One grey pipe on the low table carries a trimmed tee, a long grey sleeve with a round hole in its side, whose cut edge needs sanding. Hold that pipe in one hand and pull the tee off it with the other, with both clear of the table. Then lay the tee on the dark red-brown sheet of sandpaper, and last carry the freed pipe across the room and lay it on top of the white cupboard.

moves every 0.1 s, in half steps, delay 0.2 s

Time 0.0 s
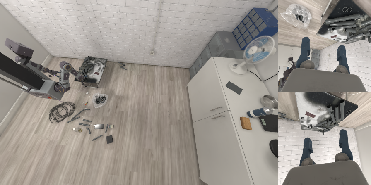C564 R299813465480577560411511455072e308711430 L214815474554583515487491599072e184712450

hold
B504498500
B514494500
B528488500
B540482500
B549477500
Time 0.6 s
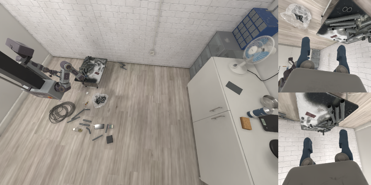C564 R301813469479578560411511455072e311711436 L216816477554583515487491599072e187712455

B554475500
B554475500
B550478500
B542481500
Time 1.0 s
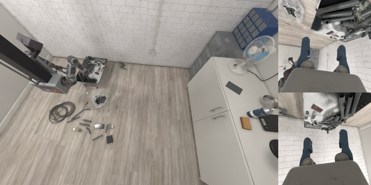C564 R315813491480577560411511455072e324711456 L230815500554583515487491599072e200712476

B531486500
B518492500
hold
hold
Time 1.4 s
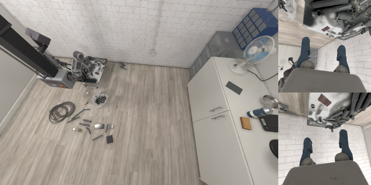C564 R323812506480577560411511455072e332711469 L239815514554583515487491599072e208712489

hold
hold
hold
hold
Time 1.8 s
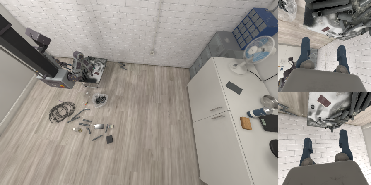C564 R322813504480577560411511455072e332711469 L237815512554583515487491599072e208712489

hold
hold
R494504499501492494470 L500502500506508501500
R490510499502482488500 L500504504513520504500
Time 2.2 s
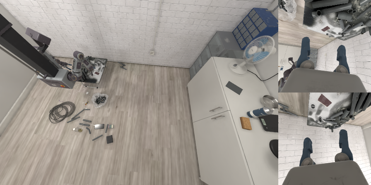C564 R322813504480577560411511455072e332711469 L237815512554583515487491599072e208712489

R477520497505464475500 L501510508523540509500
R467530494505448463500 L497514508534558512500
R457540493508432451500 L497518510544576517500
R449548492509420444500 L498522512553590520500
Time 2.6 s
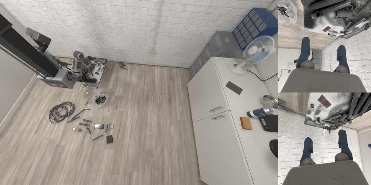C564 R320815504479579558422522442060e330712472 L238817514553583514506480598072e209714490

R443552493511410440500 L498524514557598521500
R442552491511406440500 L498524514559602521500e532526514
R442552489511406442500 L498524514559604519500e534526512
R442552489511404444500 L498524514559604519500
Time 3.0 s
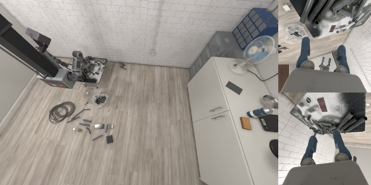C564 R311824503479583552469545416042e320718480 L237820516551585512556456570072e213717492

R440554489511404444500e436536524 L498524514557604519500
R440552489511402446500e458532519 L498524514557604519500e507520511
R442552489512402448500e474532517 L500524514557606517500e504520514
R442550489512400450500e486534518 L500524514555606517500e494516515
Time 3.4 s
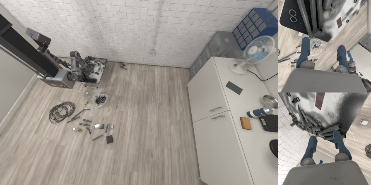C564 R301833501479586546533551420042e309724485 L237824518549587511586450509072e218721494

R442550489510400452500e490538519 L498524514555606517500e501520512
R442550491510398454500e496542519 L498524514555606517500e500518512
R442552491511398456500e496546519 L498524514552606516500e503520512
R445552493511398456500e492550519 L498524514552608516500e500520512
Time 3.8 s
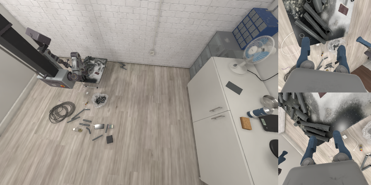C564 R292841500479589539582538458042e307731488 L237829520546588509576466444072e218725496

R447556497511396458500e494556519 L498524514550608514500e501520512
R454560500511398460500e500564518 L498524514550608514500e503522512
R462562505510404467500e494564515 L498522514546600512500e501520510
R471560508508416471500e498560512 L500518512540588511500e507514505
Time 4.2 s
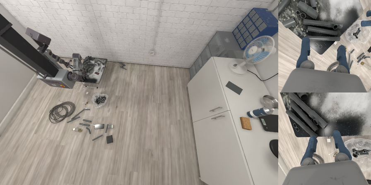C564 R283851499480592533598516515042e306740491 L236833523544589507528493404072e218728498

R481548508507434479500e495548509 L499514508531566508500e506512503
R489536507504454485500e503538506 L499510506523546507500
R495520505503474492500e504522503 L500506502513526504500
hold
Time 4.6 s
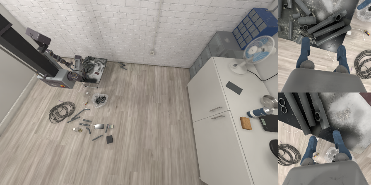C564 R279860500480594528584502554042e306749493 L236835525542590506485513402072e219731499

hold
hold
hold
R498510502
R497522504
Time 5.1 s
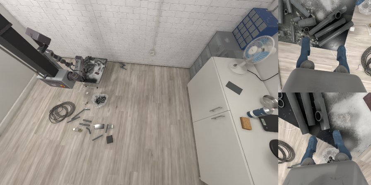C564 R278861501480594528581500558042e306750493 L236836525541591506480516403072e219731499

R493540509
R488554514e502556504
R484566520e510572501
R484572520
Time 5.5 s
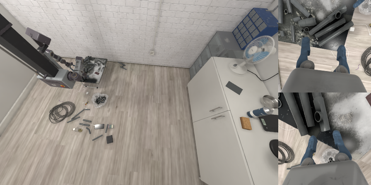C564 R277866502480594528581500558042e306756494 L236835525541591506480516403072e220731499

R488566520500500500500 L500500500
R490556515
R491540511
R493526507
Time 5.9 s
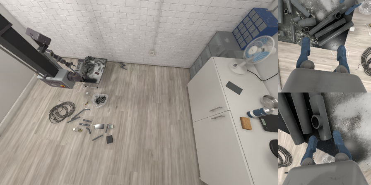C564 R275877505480594527581500558042e306768493 L236836525541591506480516403072e219731499

hold
hold
hold
hold
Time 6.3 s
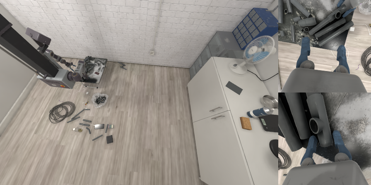C564 R274881506480594527581500558042e305771492 L236836525541591506480516403072e219731499

R500500500500500500460
R500500500500500500460
R500500500500500500460
R500500500500500500462
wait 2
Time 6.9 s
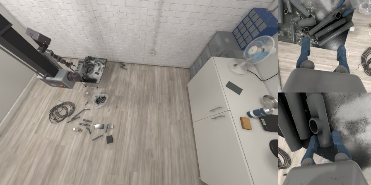C564 R274881506480594527581500558033e305771492 L236836525541591506480516403072e219731499

hold
hold
R500496500
R500490500
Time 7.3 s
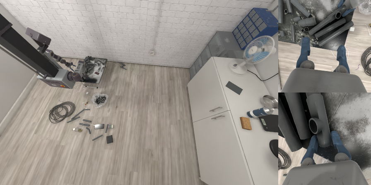C564 R274881506480594527581500558032e305771492 L236836525541591506480516403072e219731499

R500480500
R500468500
R500456502500498500500
R500444504502496500500
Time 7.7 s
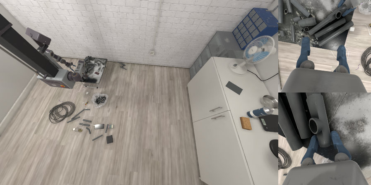C564 R274879506480594527581500558032e305768493 L236836525541591506480516403072e219731499

R503438508502488500500
R503436512504480498500
R506438517506470497500
R507444525507462495500
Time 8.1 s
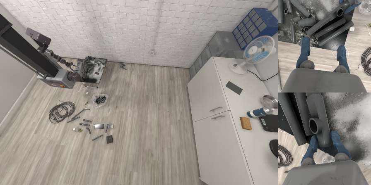C564 R274870506480594527579499561032e306759494 L236836525541591506480515403072e219731499

R510450531509454495500
R512454533509448493500
R512456533509444493500
R512458535511444493500
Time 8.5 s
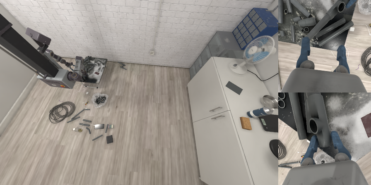C564 R276860511476594526563494577032e306749493 L236836525541591506480516403072e219731499

R510462533511448495500
R509466527510456497500
R509474521506464497500
R506480515504474498500
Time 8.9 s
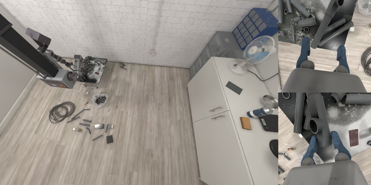C564 R278854516472593523535487593032e306743492 L236836525541591506480516403072e219731499

R503488510504484498500
hold
hold
hold
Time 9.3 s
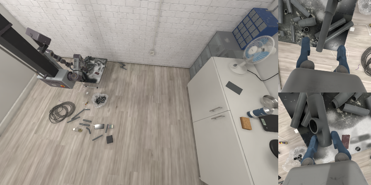C564 R279850518471593522521484596032e306741492 L236836525541591506480516403072e219731499

R500500502500500502500
hold
hold
hold
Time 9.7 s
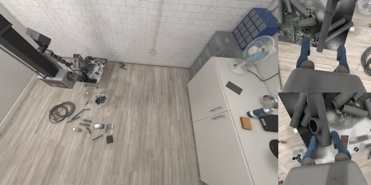C564 R279850519470593522521484596032e306741492 L236836525541591506480516403072e219731499

L502508502500502500478
L506516501e489512509
L512532502e484520514
L519544504500502498500
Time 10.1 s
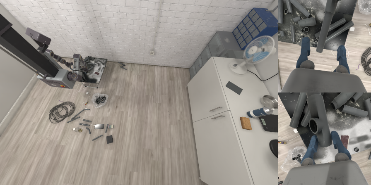C564 R279850519470593522521484596032e307741492 L237837525541591506479515403070e219732500

L523554505
L525558505
L523554503500502500500
L520544501
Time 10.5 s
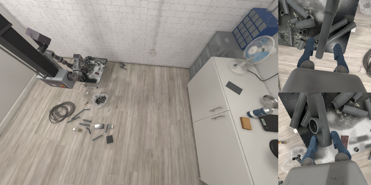C564 R279850519470593522521484596032e307741492 L240845526542590505479515404050e218739503

L514532502
L510522503
hold
hold
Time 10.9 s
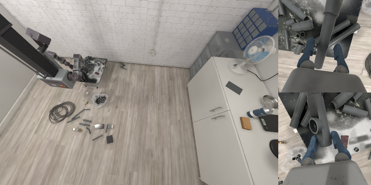C564 R279850519470593522521484596032e307741492 L243851526542591504478515404050e219745504

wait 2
L500500500502500500460
L500500500502500500460
L500500500500500500460
hold
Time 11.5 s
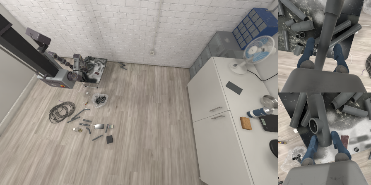C564 R279850519470593522521484596032e307741492 L243852526542590505478516404050e219745504

L500500500500500500460
L500500500500500500464
hold
hold
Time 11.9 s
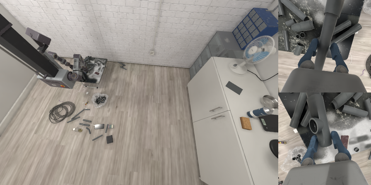C564 R279850519470593522520484597032e307741492 L243852526542590505478516404026e219745504

hold
hold
R502498500
R504498500
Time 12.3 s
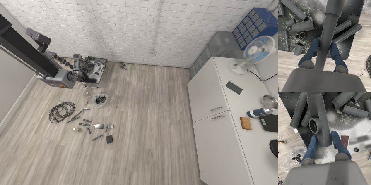C564 R279850519470593521520484597032e307741492 L243852526542590505478516404025e219745504

R508500499
R512500499
R520500496e516496500
R530498494e520494500 L496500500
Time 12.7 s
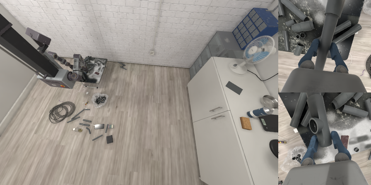C564 R279850518469593522520484597032e307741492 L244852526543590505478516404025e219745504

R539498491e526492499
R543496491e530492498
R543498491e530494498
R543498491e530496498
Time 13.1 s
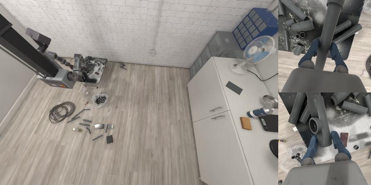C564 R284850517470593522521484597032e311740492 L243852526542590505478516404025e219745504

R537500491
R529500492
R518500496
hold
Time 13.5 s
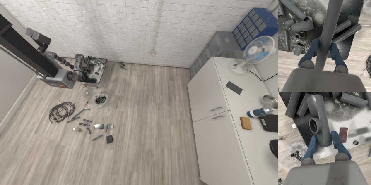C564 R291850516470593522521484596032e315739491 L243852526542590505478516404025e219745504

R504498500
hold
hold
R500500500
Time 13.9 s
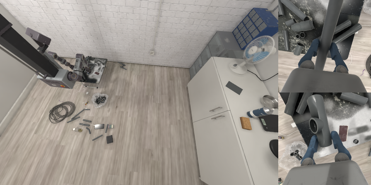C564 R292849515470593522521484596032e316739491 L243852526542590505478516404025e219745504

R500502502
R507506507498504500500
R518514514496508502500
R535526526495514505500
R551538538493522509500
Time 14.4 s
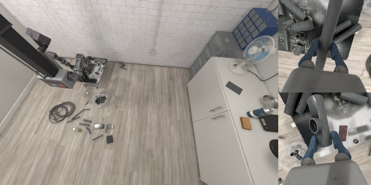C564 R293850516470593522523485596032e317740491 L243852526542590505478516404025e219745504

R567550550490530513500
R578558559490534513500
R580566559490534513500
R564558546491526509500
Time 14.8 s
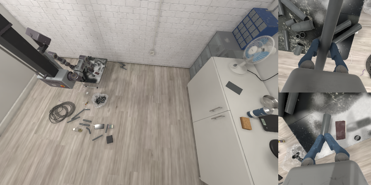C564 R302858524467592521537492593000e325750492 L243852526542590505478516404025e219745504

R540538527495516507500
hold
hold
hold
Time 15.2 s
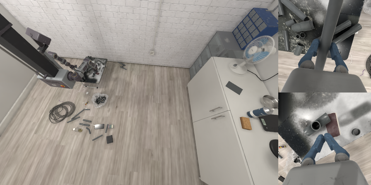C564 R311865530465591521548498588000e330760491 L243852526542590505478516404025e219745504

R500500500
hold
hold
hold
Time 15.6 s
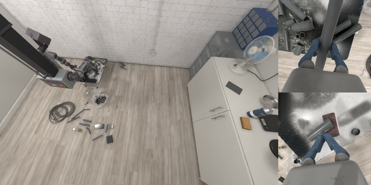C564 R311865530465591521548498588000e330760491 L243852526542590505478516404025e219745504

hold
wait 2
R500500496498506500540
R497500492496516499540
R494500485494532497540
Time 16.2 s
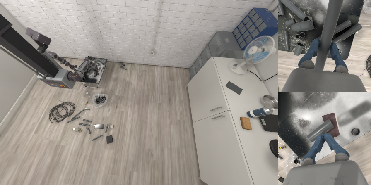C564 R311865530465591521549498587000e330760491 L243852526542590505478516404025e219745504

R491500479491546495540
R488498471491560495539
R486498466489570495500
R485498462491578495500
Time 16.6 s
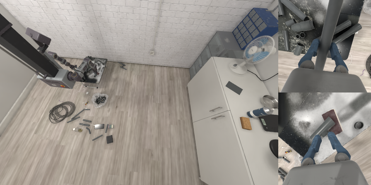C564 R310865526473593525567500574026e330757492 L243852526542590505478516404025e219745504

R485500460494580497500
R485498460496582497500
R485498462500580498500
R486498466502574498500
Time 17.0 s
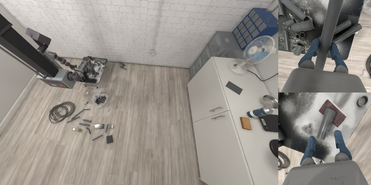C564 R307865520487595530593501537048e328755492 L243852526542590505478516404025e219745504

R488498469504564500500
R491498477502550500500
R494500483502536500500
hold
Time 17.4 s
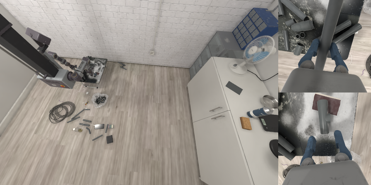C564 R305865515500594534600500499048e326755493 L243852526542591505478516404025e219745504

hold
R500500498500504500500
hold
hold
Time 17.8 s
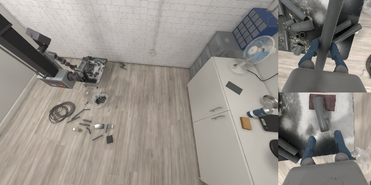C564 R305865513503594534599500490048e325756493 L243852526542590505478516404025e219745504

hold
R500508504
R499518506
R500534512
R500546516
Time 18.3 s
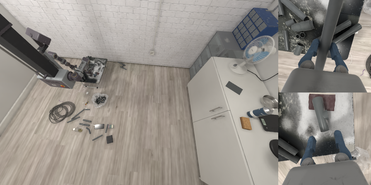C564 R305865514504594534599500489048e324757493 L243852526542590505478516404025e219745504

R500556520
R501560522
R502554520
R502544516
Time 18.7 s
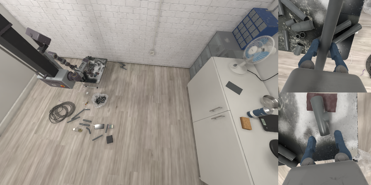C564 R305873516504594534599500489048e322765493 L243852526542591505478516404025e219745504

R501530512
R501520506
R500512502
hold
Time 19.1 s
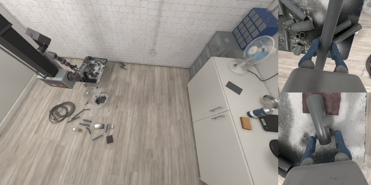C564 R305880519504594534599500489048e321771492 L243852526542591505478516404025e219745504

hold
hold
R500500500500502500460
R500500500500502500460
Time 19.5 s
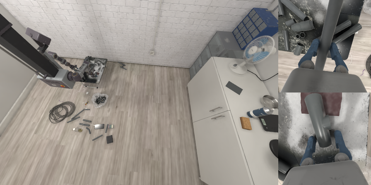C564 R305881519503594534599500489048e321772492 L243852526542590505478516404025e219745504

R500500500500500500460
R500500500500500500460
R500500500500500500464
hold
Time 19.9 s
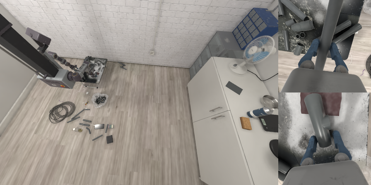C564 R305881519504594534599500489033e321772492 L243852526542590505478516404025e219745504

hold
hold
R500498500
R500492500
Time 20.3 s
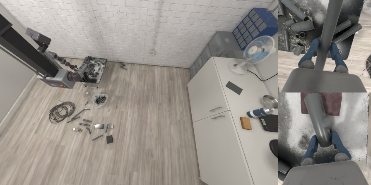C564 R305881519504594534599500489032e321772492 L243852526542590505478516404025e219745504

R500484502
R500472502
R500458502
R500450500
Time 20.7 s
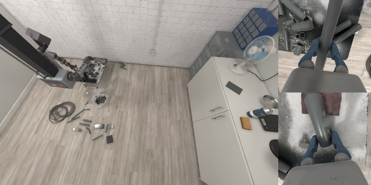C564 R305880519504594534599500489031e321770492 L243852526542590505478516404025e219745504

R500448500e518456502
R500458500e516466500
R500468500e508472501
Re504482501
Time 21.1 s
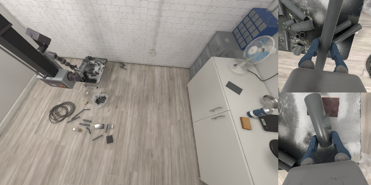C564 R305872519504594534599500489031e324763493 L243852526542590505478516404025e219745504

hold
hold
hold
R504500503500492500500
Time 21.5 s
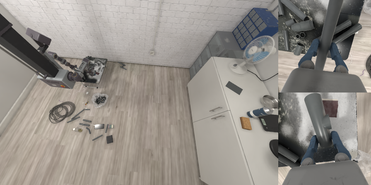C564 R305869519504594534599500489031e324761493 L243852526542590505478516404025e219745504

R507502507500482500500
R510502515500468500500
R515504520500454500500
R520506528502438500500
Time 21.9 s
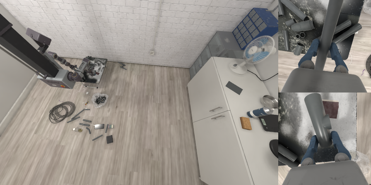C564 R306869520501594534600500497031e325760493 L243852526542590505478516404025e219745504

R522506530502428500500
R524506533502422500500
R526506533500418500500
R526508533500418500500
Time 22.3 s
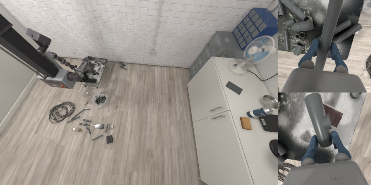C564 R309870525489594532594500534031e327760492 L243852526542590505478516404025e219745504

R526512531500422500500
R524518529500432500500
R521526524500444500500
R516534518502462500500
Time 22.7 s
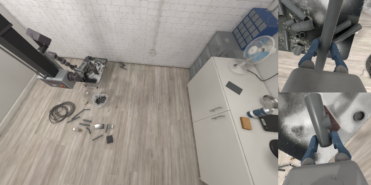C564 R313872530476594523570500572031e327765492 L243852526542590505478516404025e219745504

R512540513502476502500
R507538507
R504532503
R502522502
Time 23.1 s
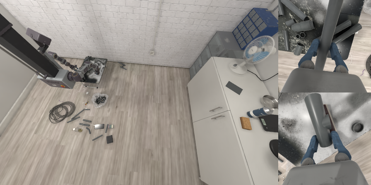C564 R316878533471594519555500583031e328775490 L243852526542591505478516404025e219745504

R502514502
hold
R500504502
hold
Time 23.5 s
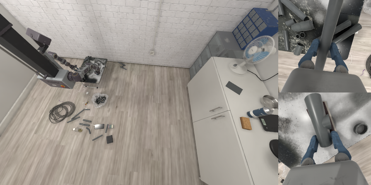C564 R316881533471594519555500583031e328778489 L243852526542590505478516404025e219745504

R500502500
hold
hold
hold
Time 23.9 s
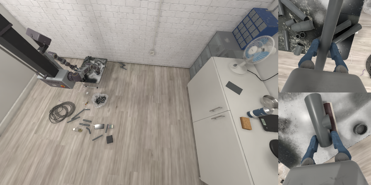C564 R316881533471594519555500583031e328779489 L243852526542590505478516404025e219745504

hold
R500502500500500498517
hold
hold
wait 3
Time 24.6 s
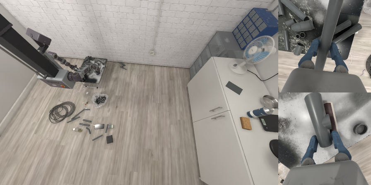C564 R316882533472594519555500583042e327779489 L243852526542590505478516404025e219745504

hold
R502494498 L500494498500496500500
R503486496 L498484496498488500500
R509468493 L497468494498476500500
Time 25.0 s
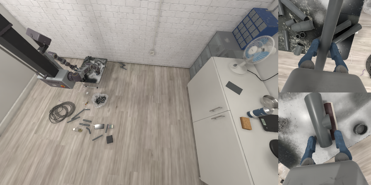C564 R316881533472594519555500583048e327778489 L243852526542590505478516404025e219745504

R515450490500502500500 L495450493496464499500
R520426481498506500500 L495432491494450499500
R523404473498510500500 L492416487492438497500
R523382461498516500500 L492408485492432499500
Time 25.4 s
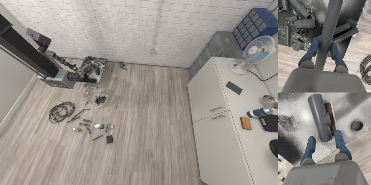C564 R318874532472594520556499583048e329769491 L242844525541591511496514401025e219737501

R524366451498522500500e530348482 L492404483492428499500
R523354443498528500500e528340466 L492404481490428499500e490400439
R523348439498530500500 L490402481490428497500e484404434
R521346439498532500500 L490402481490428497500e486410421
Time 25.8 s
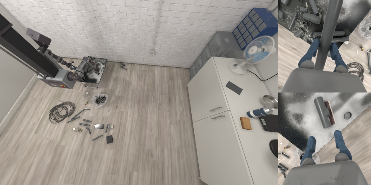C564 R322853525475594523565499576048e333745489 L241829522535591523535509407025e219721493

R520346437498532500500 L488402483492428499500e497416410
R520346437498532500500 L488404483492426499500e488424407
R522346437498532500500 L490404481492426499500e482432405
R522346437496534500500 L490402481490426499500e474440404
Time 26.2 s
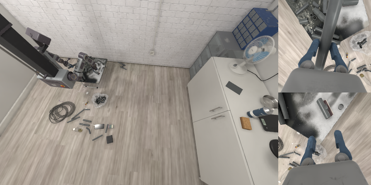C564 R326827514480594527578499562048e335719476 L239812520525592530570505429025e217706479

R522348437496534500500 L488402481490428499500e467450409
R519364443498530500500 L488412483492434499500e461462426
R516388452498524500500e427436396 L490426485494444499500e459474447
R513408462498520500500e373458449 L493440489494454501500e461484465
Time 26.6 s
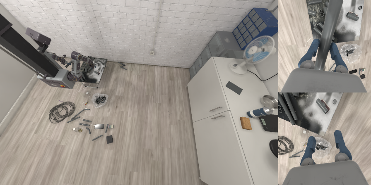C564 R329802504485594530589499546048e331700453 L237797516513593533593501462025e212697464

R511426472498516500500e355478488 L495452495496464500500e463490480
R508442481498512500500e377496503 L496464497496474500500e465496494
R505464489e426504507 L498478498498484500500e474498499
Re465504506
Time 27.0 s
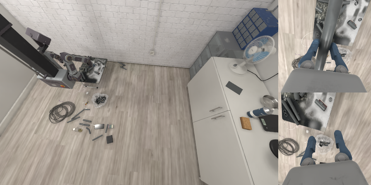C564 R331789499488594531593499537048e311695446 L236788515505594533599500484025e206695460

hold
R502498500
hold
hold
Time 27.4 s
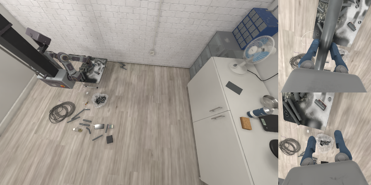C564 R332786498489595530593500536048e306695447 L236787514504595532599500488025e204695460

R500498500 L500498500
R500492500e500492500 L500492500e498492500
R500482500e500482500 L500482500e500482500
R500472500e500470500 L500470500e500470500
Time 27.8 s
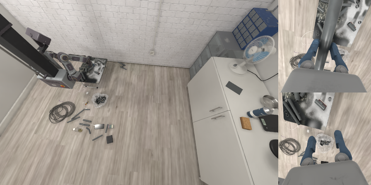C564 R332786498488595530593500536048e306695447 L236786514504595532599500488025e204695460

R500462500e500460502 L500460500e500460500
R500452500500502500500e500452500 L500450500e500452498
R500440500e498446496 L500442500e498446496
R500434500e497444492 L500436500e497444492
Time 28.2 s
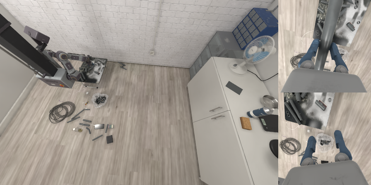C564 R332780498488595530593500536048e306689447 L236780514504594533599500488025e204689460

R500434500e497444492 L500436500e495444493
R500440500e500444496 L500440500e498444496
R500446500e502444500 L500444500e500444500
R500446500e502444502 L500444500e500444500
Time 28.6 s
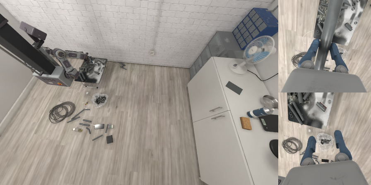C564 R332769498489595530594500535048e306680446 L236770514504595532599500488025e203679459

R500446500e502444502 L500444500e500444500
R500444500e500444500 L500442500e500444500
R500446500e500444502 L500446500e500444500
R500444500e500444500 L500444500e500444500
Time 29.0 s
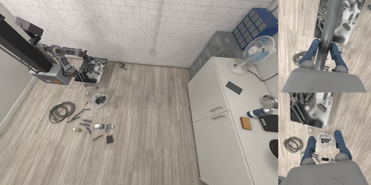C564 R332760498489595530594500535048e306670446 L236761514504595532599500488025e203670459

R500446500e500444502 L500446500e500444502
R500444500e500444500 L500444500e500444500
R500446500e500446502 L500446500e500446500
R500444500e500446500 L500444500e500446498
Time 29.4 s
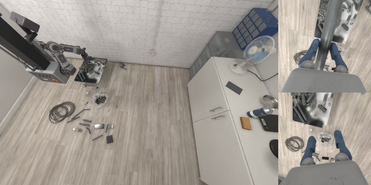C564 R332751498489595530594500535048e306661446 L236751514504595532599500488025e203661459

R500446500e500446500 L500446500e500446500
R500444500e500446500 L500446502e500446500
R500444500e500446500 L500446502e500446500
R500444500e500446500 L500444500e500446498
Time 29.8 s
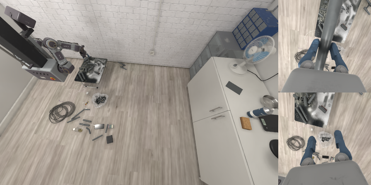C564 R332742498489595530594500535048e306652446 L236742514504595532599500488025e203652459

R500446500e502446500 L500444500e500446498
R500448500e502446502 L500446500e500446500
R500448500e502446500 L500446500e500446500
R500446500e502446500 L500448500e500446500
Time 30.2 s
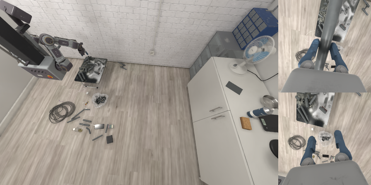C564 R332733498489595530594500535048e306643446 L236733514504594532599500488025e203643459

R500446500e500446500 L500446500e500446500
R500448500e500446502 L500448500e500446502
R500448500e502446502 L500448500e500446502
R498452500e503446506 L500452500e502446504
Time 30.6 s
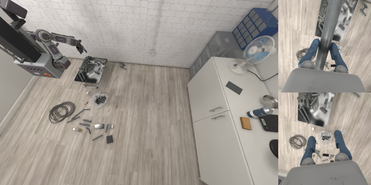C564 R332724498489595530594500535048e306634446 L236724514504595532599500488025e203634459

R498458500e505448509 L500458500e505448507
R500468500e503460508 L500468500e503460506
R500480500e503476506 L500480500e500476504
Le500490500
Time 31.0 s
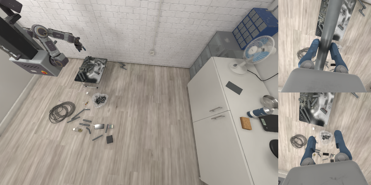C564 R332717498489595530594500535048e306626447 L236717514504594533599500488025e204625460

hold
hold
hold
B500499499
B501495497
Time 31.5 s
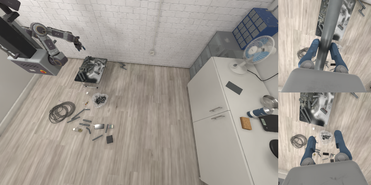C564 R332716498489595530594500535048e306625447 L236716514504595532599500488025e204624460

B503490494
B505484491
B506477487
B507471483
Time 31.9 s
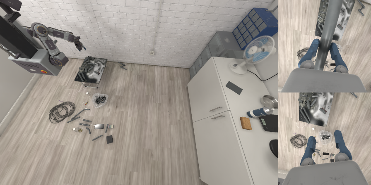C564 R336716497489595530594500534048e310625447 L241716515504595532599500486025e208624461

B508466480
B510461477
B511456474
B512452472
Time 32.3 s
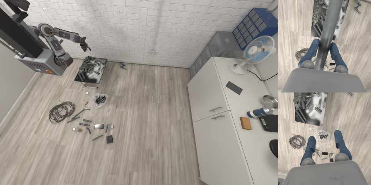C564 R355716494491595531596500528048e326625445 L260716517506595532598500480025e225624466

B512447469
B513443467
B514439464
B515436463
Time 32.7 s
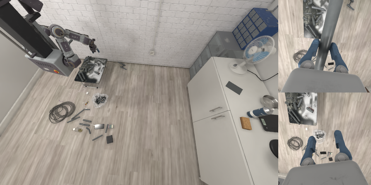C564 R383716487494595532598500520048e350625441 L291716519509595531596500472025e251624470

B516433461
B516431460
B516430458
B516428458
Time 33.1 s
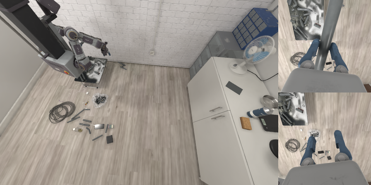C564 R418716474497595532600500508048e380625432 L331716516512595530592500461025e285624473

B517427457
B517426457
B517427457
B516427458
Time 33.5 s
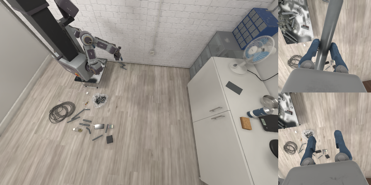C564 R455716456502595532600500496048e412625419 L374716509516595528586500450025e323624471

B516428458
B516430459
B516432460
B515435462
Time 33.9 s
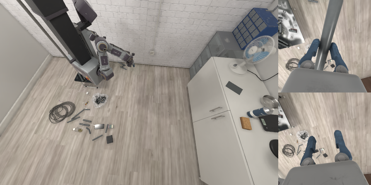C564 R489716433506595532599500483048e441625401 L415716495520595526579500439025e359624465

B514438463
B514441465
B513445468
B513449470
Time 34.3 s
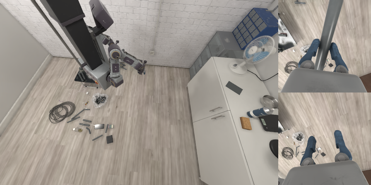C564 R516716409509595531596500472048e465625384 L449716480522595524572500431025e391624455

B511453473
B510458475
B509464479
B508469482
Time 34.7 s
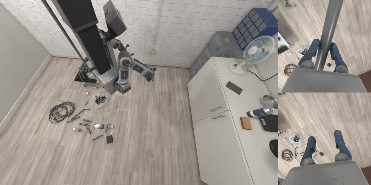C564 R534716390512595530594500465048e481625368 L473716465524595522566500425025e413624446

B507475485
B505480488
B504486492
B502492495
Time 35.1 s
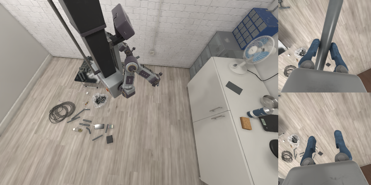C564 R544716378513595530592500460048e490625359 L487716457525595521563500422025e426624440

B501497498
B503498498
B508495495
B514491491
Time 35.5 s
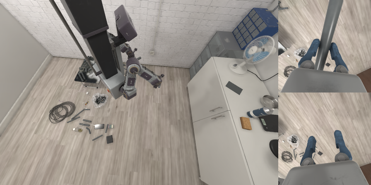C564 R545716376513595529591500459048e492625358 L489716455525595521562500421025e428624439

B520488487
B525485484
B529482481
B533478479
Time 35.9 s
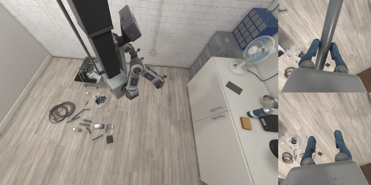C564 R554716373514595529590500456048e500625357 L501716454526595520559500419025e440624440

B537476476
B541473473
B544471470
B548468468
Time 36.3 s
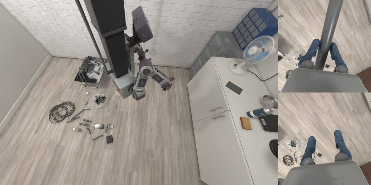C564 R572716367516595528587500450048e517625354 L524716451527595518553500415025e462624442

B551466466
B554465464
B556463462
B559461461
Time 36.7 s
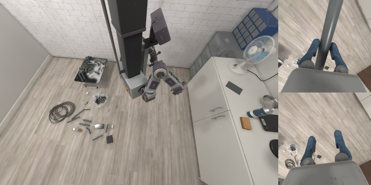C564 R596716355519595526581500441048e540625348 L557716444529595515544500410025e494624441

B560460460
B561460460
B562459459
B563458458
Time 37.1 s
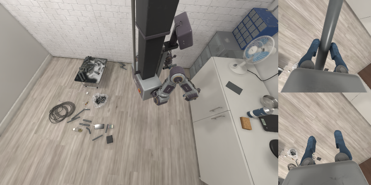C564 R623716339522595524574500432048e566625339 L595716432531595511534500406025e532624436

B563458458
B563458458
B562459459
B560460460
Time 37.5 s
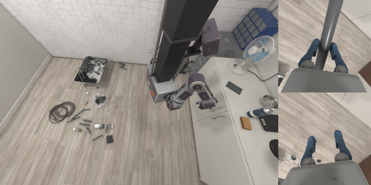C564 R649716318525595521565500424048e592625325 L632716414532595508522500402025e570624426

B559461461
B557462462
B555464463
B552466465
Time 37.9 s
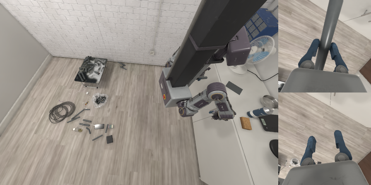C564 R671716296527595518555500417048e615625309 L666716393532595504510500401025e605624412

B549468468
B546470470
B542472472
B538475474
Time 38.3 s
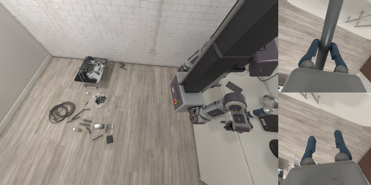C564 R687716276529595515547500412048e633625294 L691716373533595501500500400025e633624398

B534478477
B530481481
B526484484
B521487487
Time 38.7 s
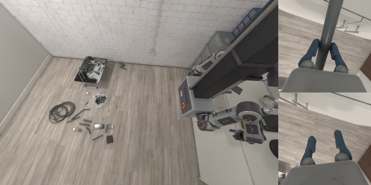C564 R697716260530595513541500409048e644625283 L708716357533595498493500400025e652624386

B516491489
B510494493
B505497496
hold
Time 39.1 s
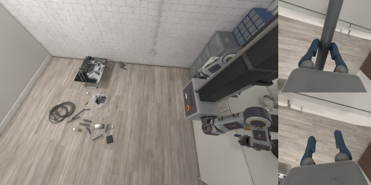C564 R702716253530595512538500407048e650625277 L716716349533594497490500400025e660624380

hold
hold
hold
L502500500
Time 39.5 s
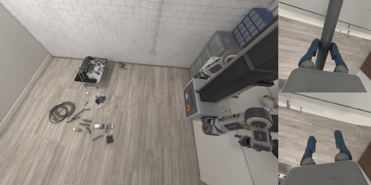C564 R701716253530595512537500407048e650625277 L716716349533595497490500401025e661624380

L512502500e517504508
L526506501e534510512
L553512501500502498500e551518508
L577520502
L603526501500504496500
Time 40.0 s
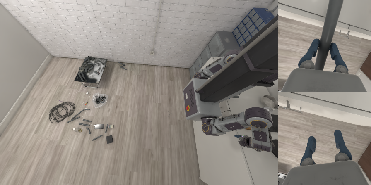C564 R701716253530595512537500407048e650624277 L718717349532595497490500401025e665626381

L621530503500506496500
L631532504499506494500
L633532503499506494500
L628536504499504494500
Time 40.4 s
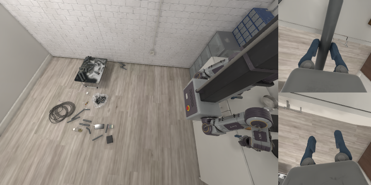C564 R701716253530595512537500407048e650625277 L735721349533594496487500401025e679632378

L617542503499504494500
L599550502
L581556502
L559556501500502496500
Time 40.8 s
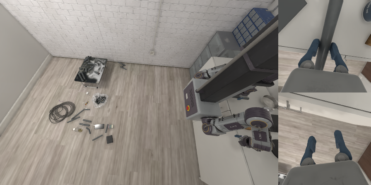C564 R701716253530595512537500407048e650625277 L756727350534594495485500401025e691643375

L540554501
L522544499
L512536499
L506524499
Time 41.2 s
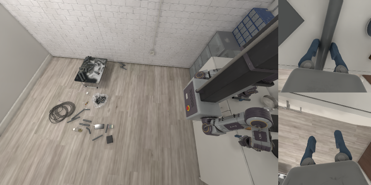C564 R701716253530595512537500407048e650625277 L765736350535593494484500401025e698652373

L502514500
L500508500
hold
hold
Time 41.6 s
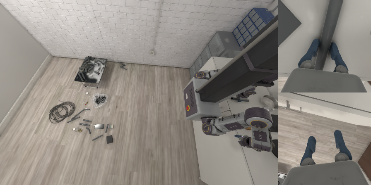C564 R701716253530595512537500407048e650625277 L766740350536593494484500401025e699654372

L500502500500500500521
hold
hold
hold
hold
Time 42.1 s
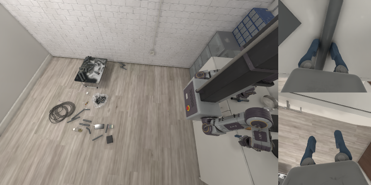C564 R701716253530595512537500407048e650625277 L766741350536593494484500401030e699655372

hold
hold
L496492500
L492482501
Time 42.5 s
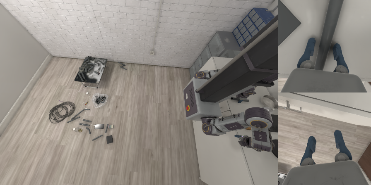C564 R701716253530595512537500407048e650625277 L766741350536593494484500401046e699655372

L486466502
L476452503
L462436501
L444426501
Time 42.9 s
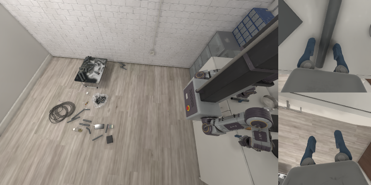C564 R701716253530595512537500407048e650625277 L764736350536593494484500401046e697651373

L423422498
L409422497
L405428496
L411436495e419440512
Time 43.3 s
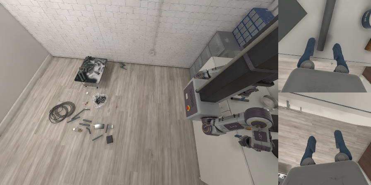C564 R701716253530595512537500407048e650625277 L753723350537593494484500401046e687639376

L429450497
L447466499
L469482498
hold
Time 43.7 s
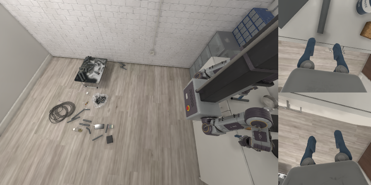C564 R701716253530595512537500407048e650625277 L741714349537593494484500401046e675630378

hold
hold
hold
hold
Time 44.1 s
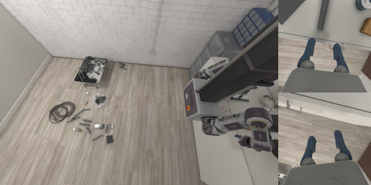C564 R701716253530595512537500407048e650625277 L739713349536593494484500401046e673629378

hold
hold
hold
hold
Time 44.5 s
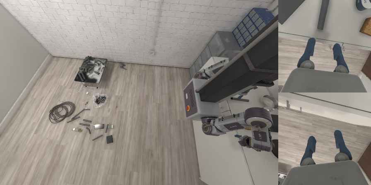C564 R701716253530595512537500407048e650625277 L739713349536593494484500401046e673629378

hold
hold
hold
hold
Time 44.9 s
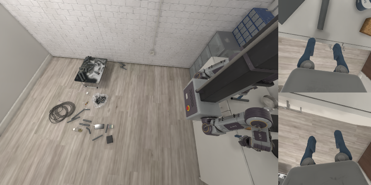C564 R701716253530595512537500407048e650625277 L739713349536593494484500401046e673629378

done
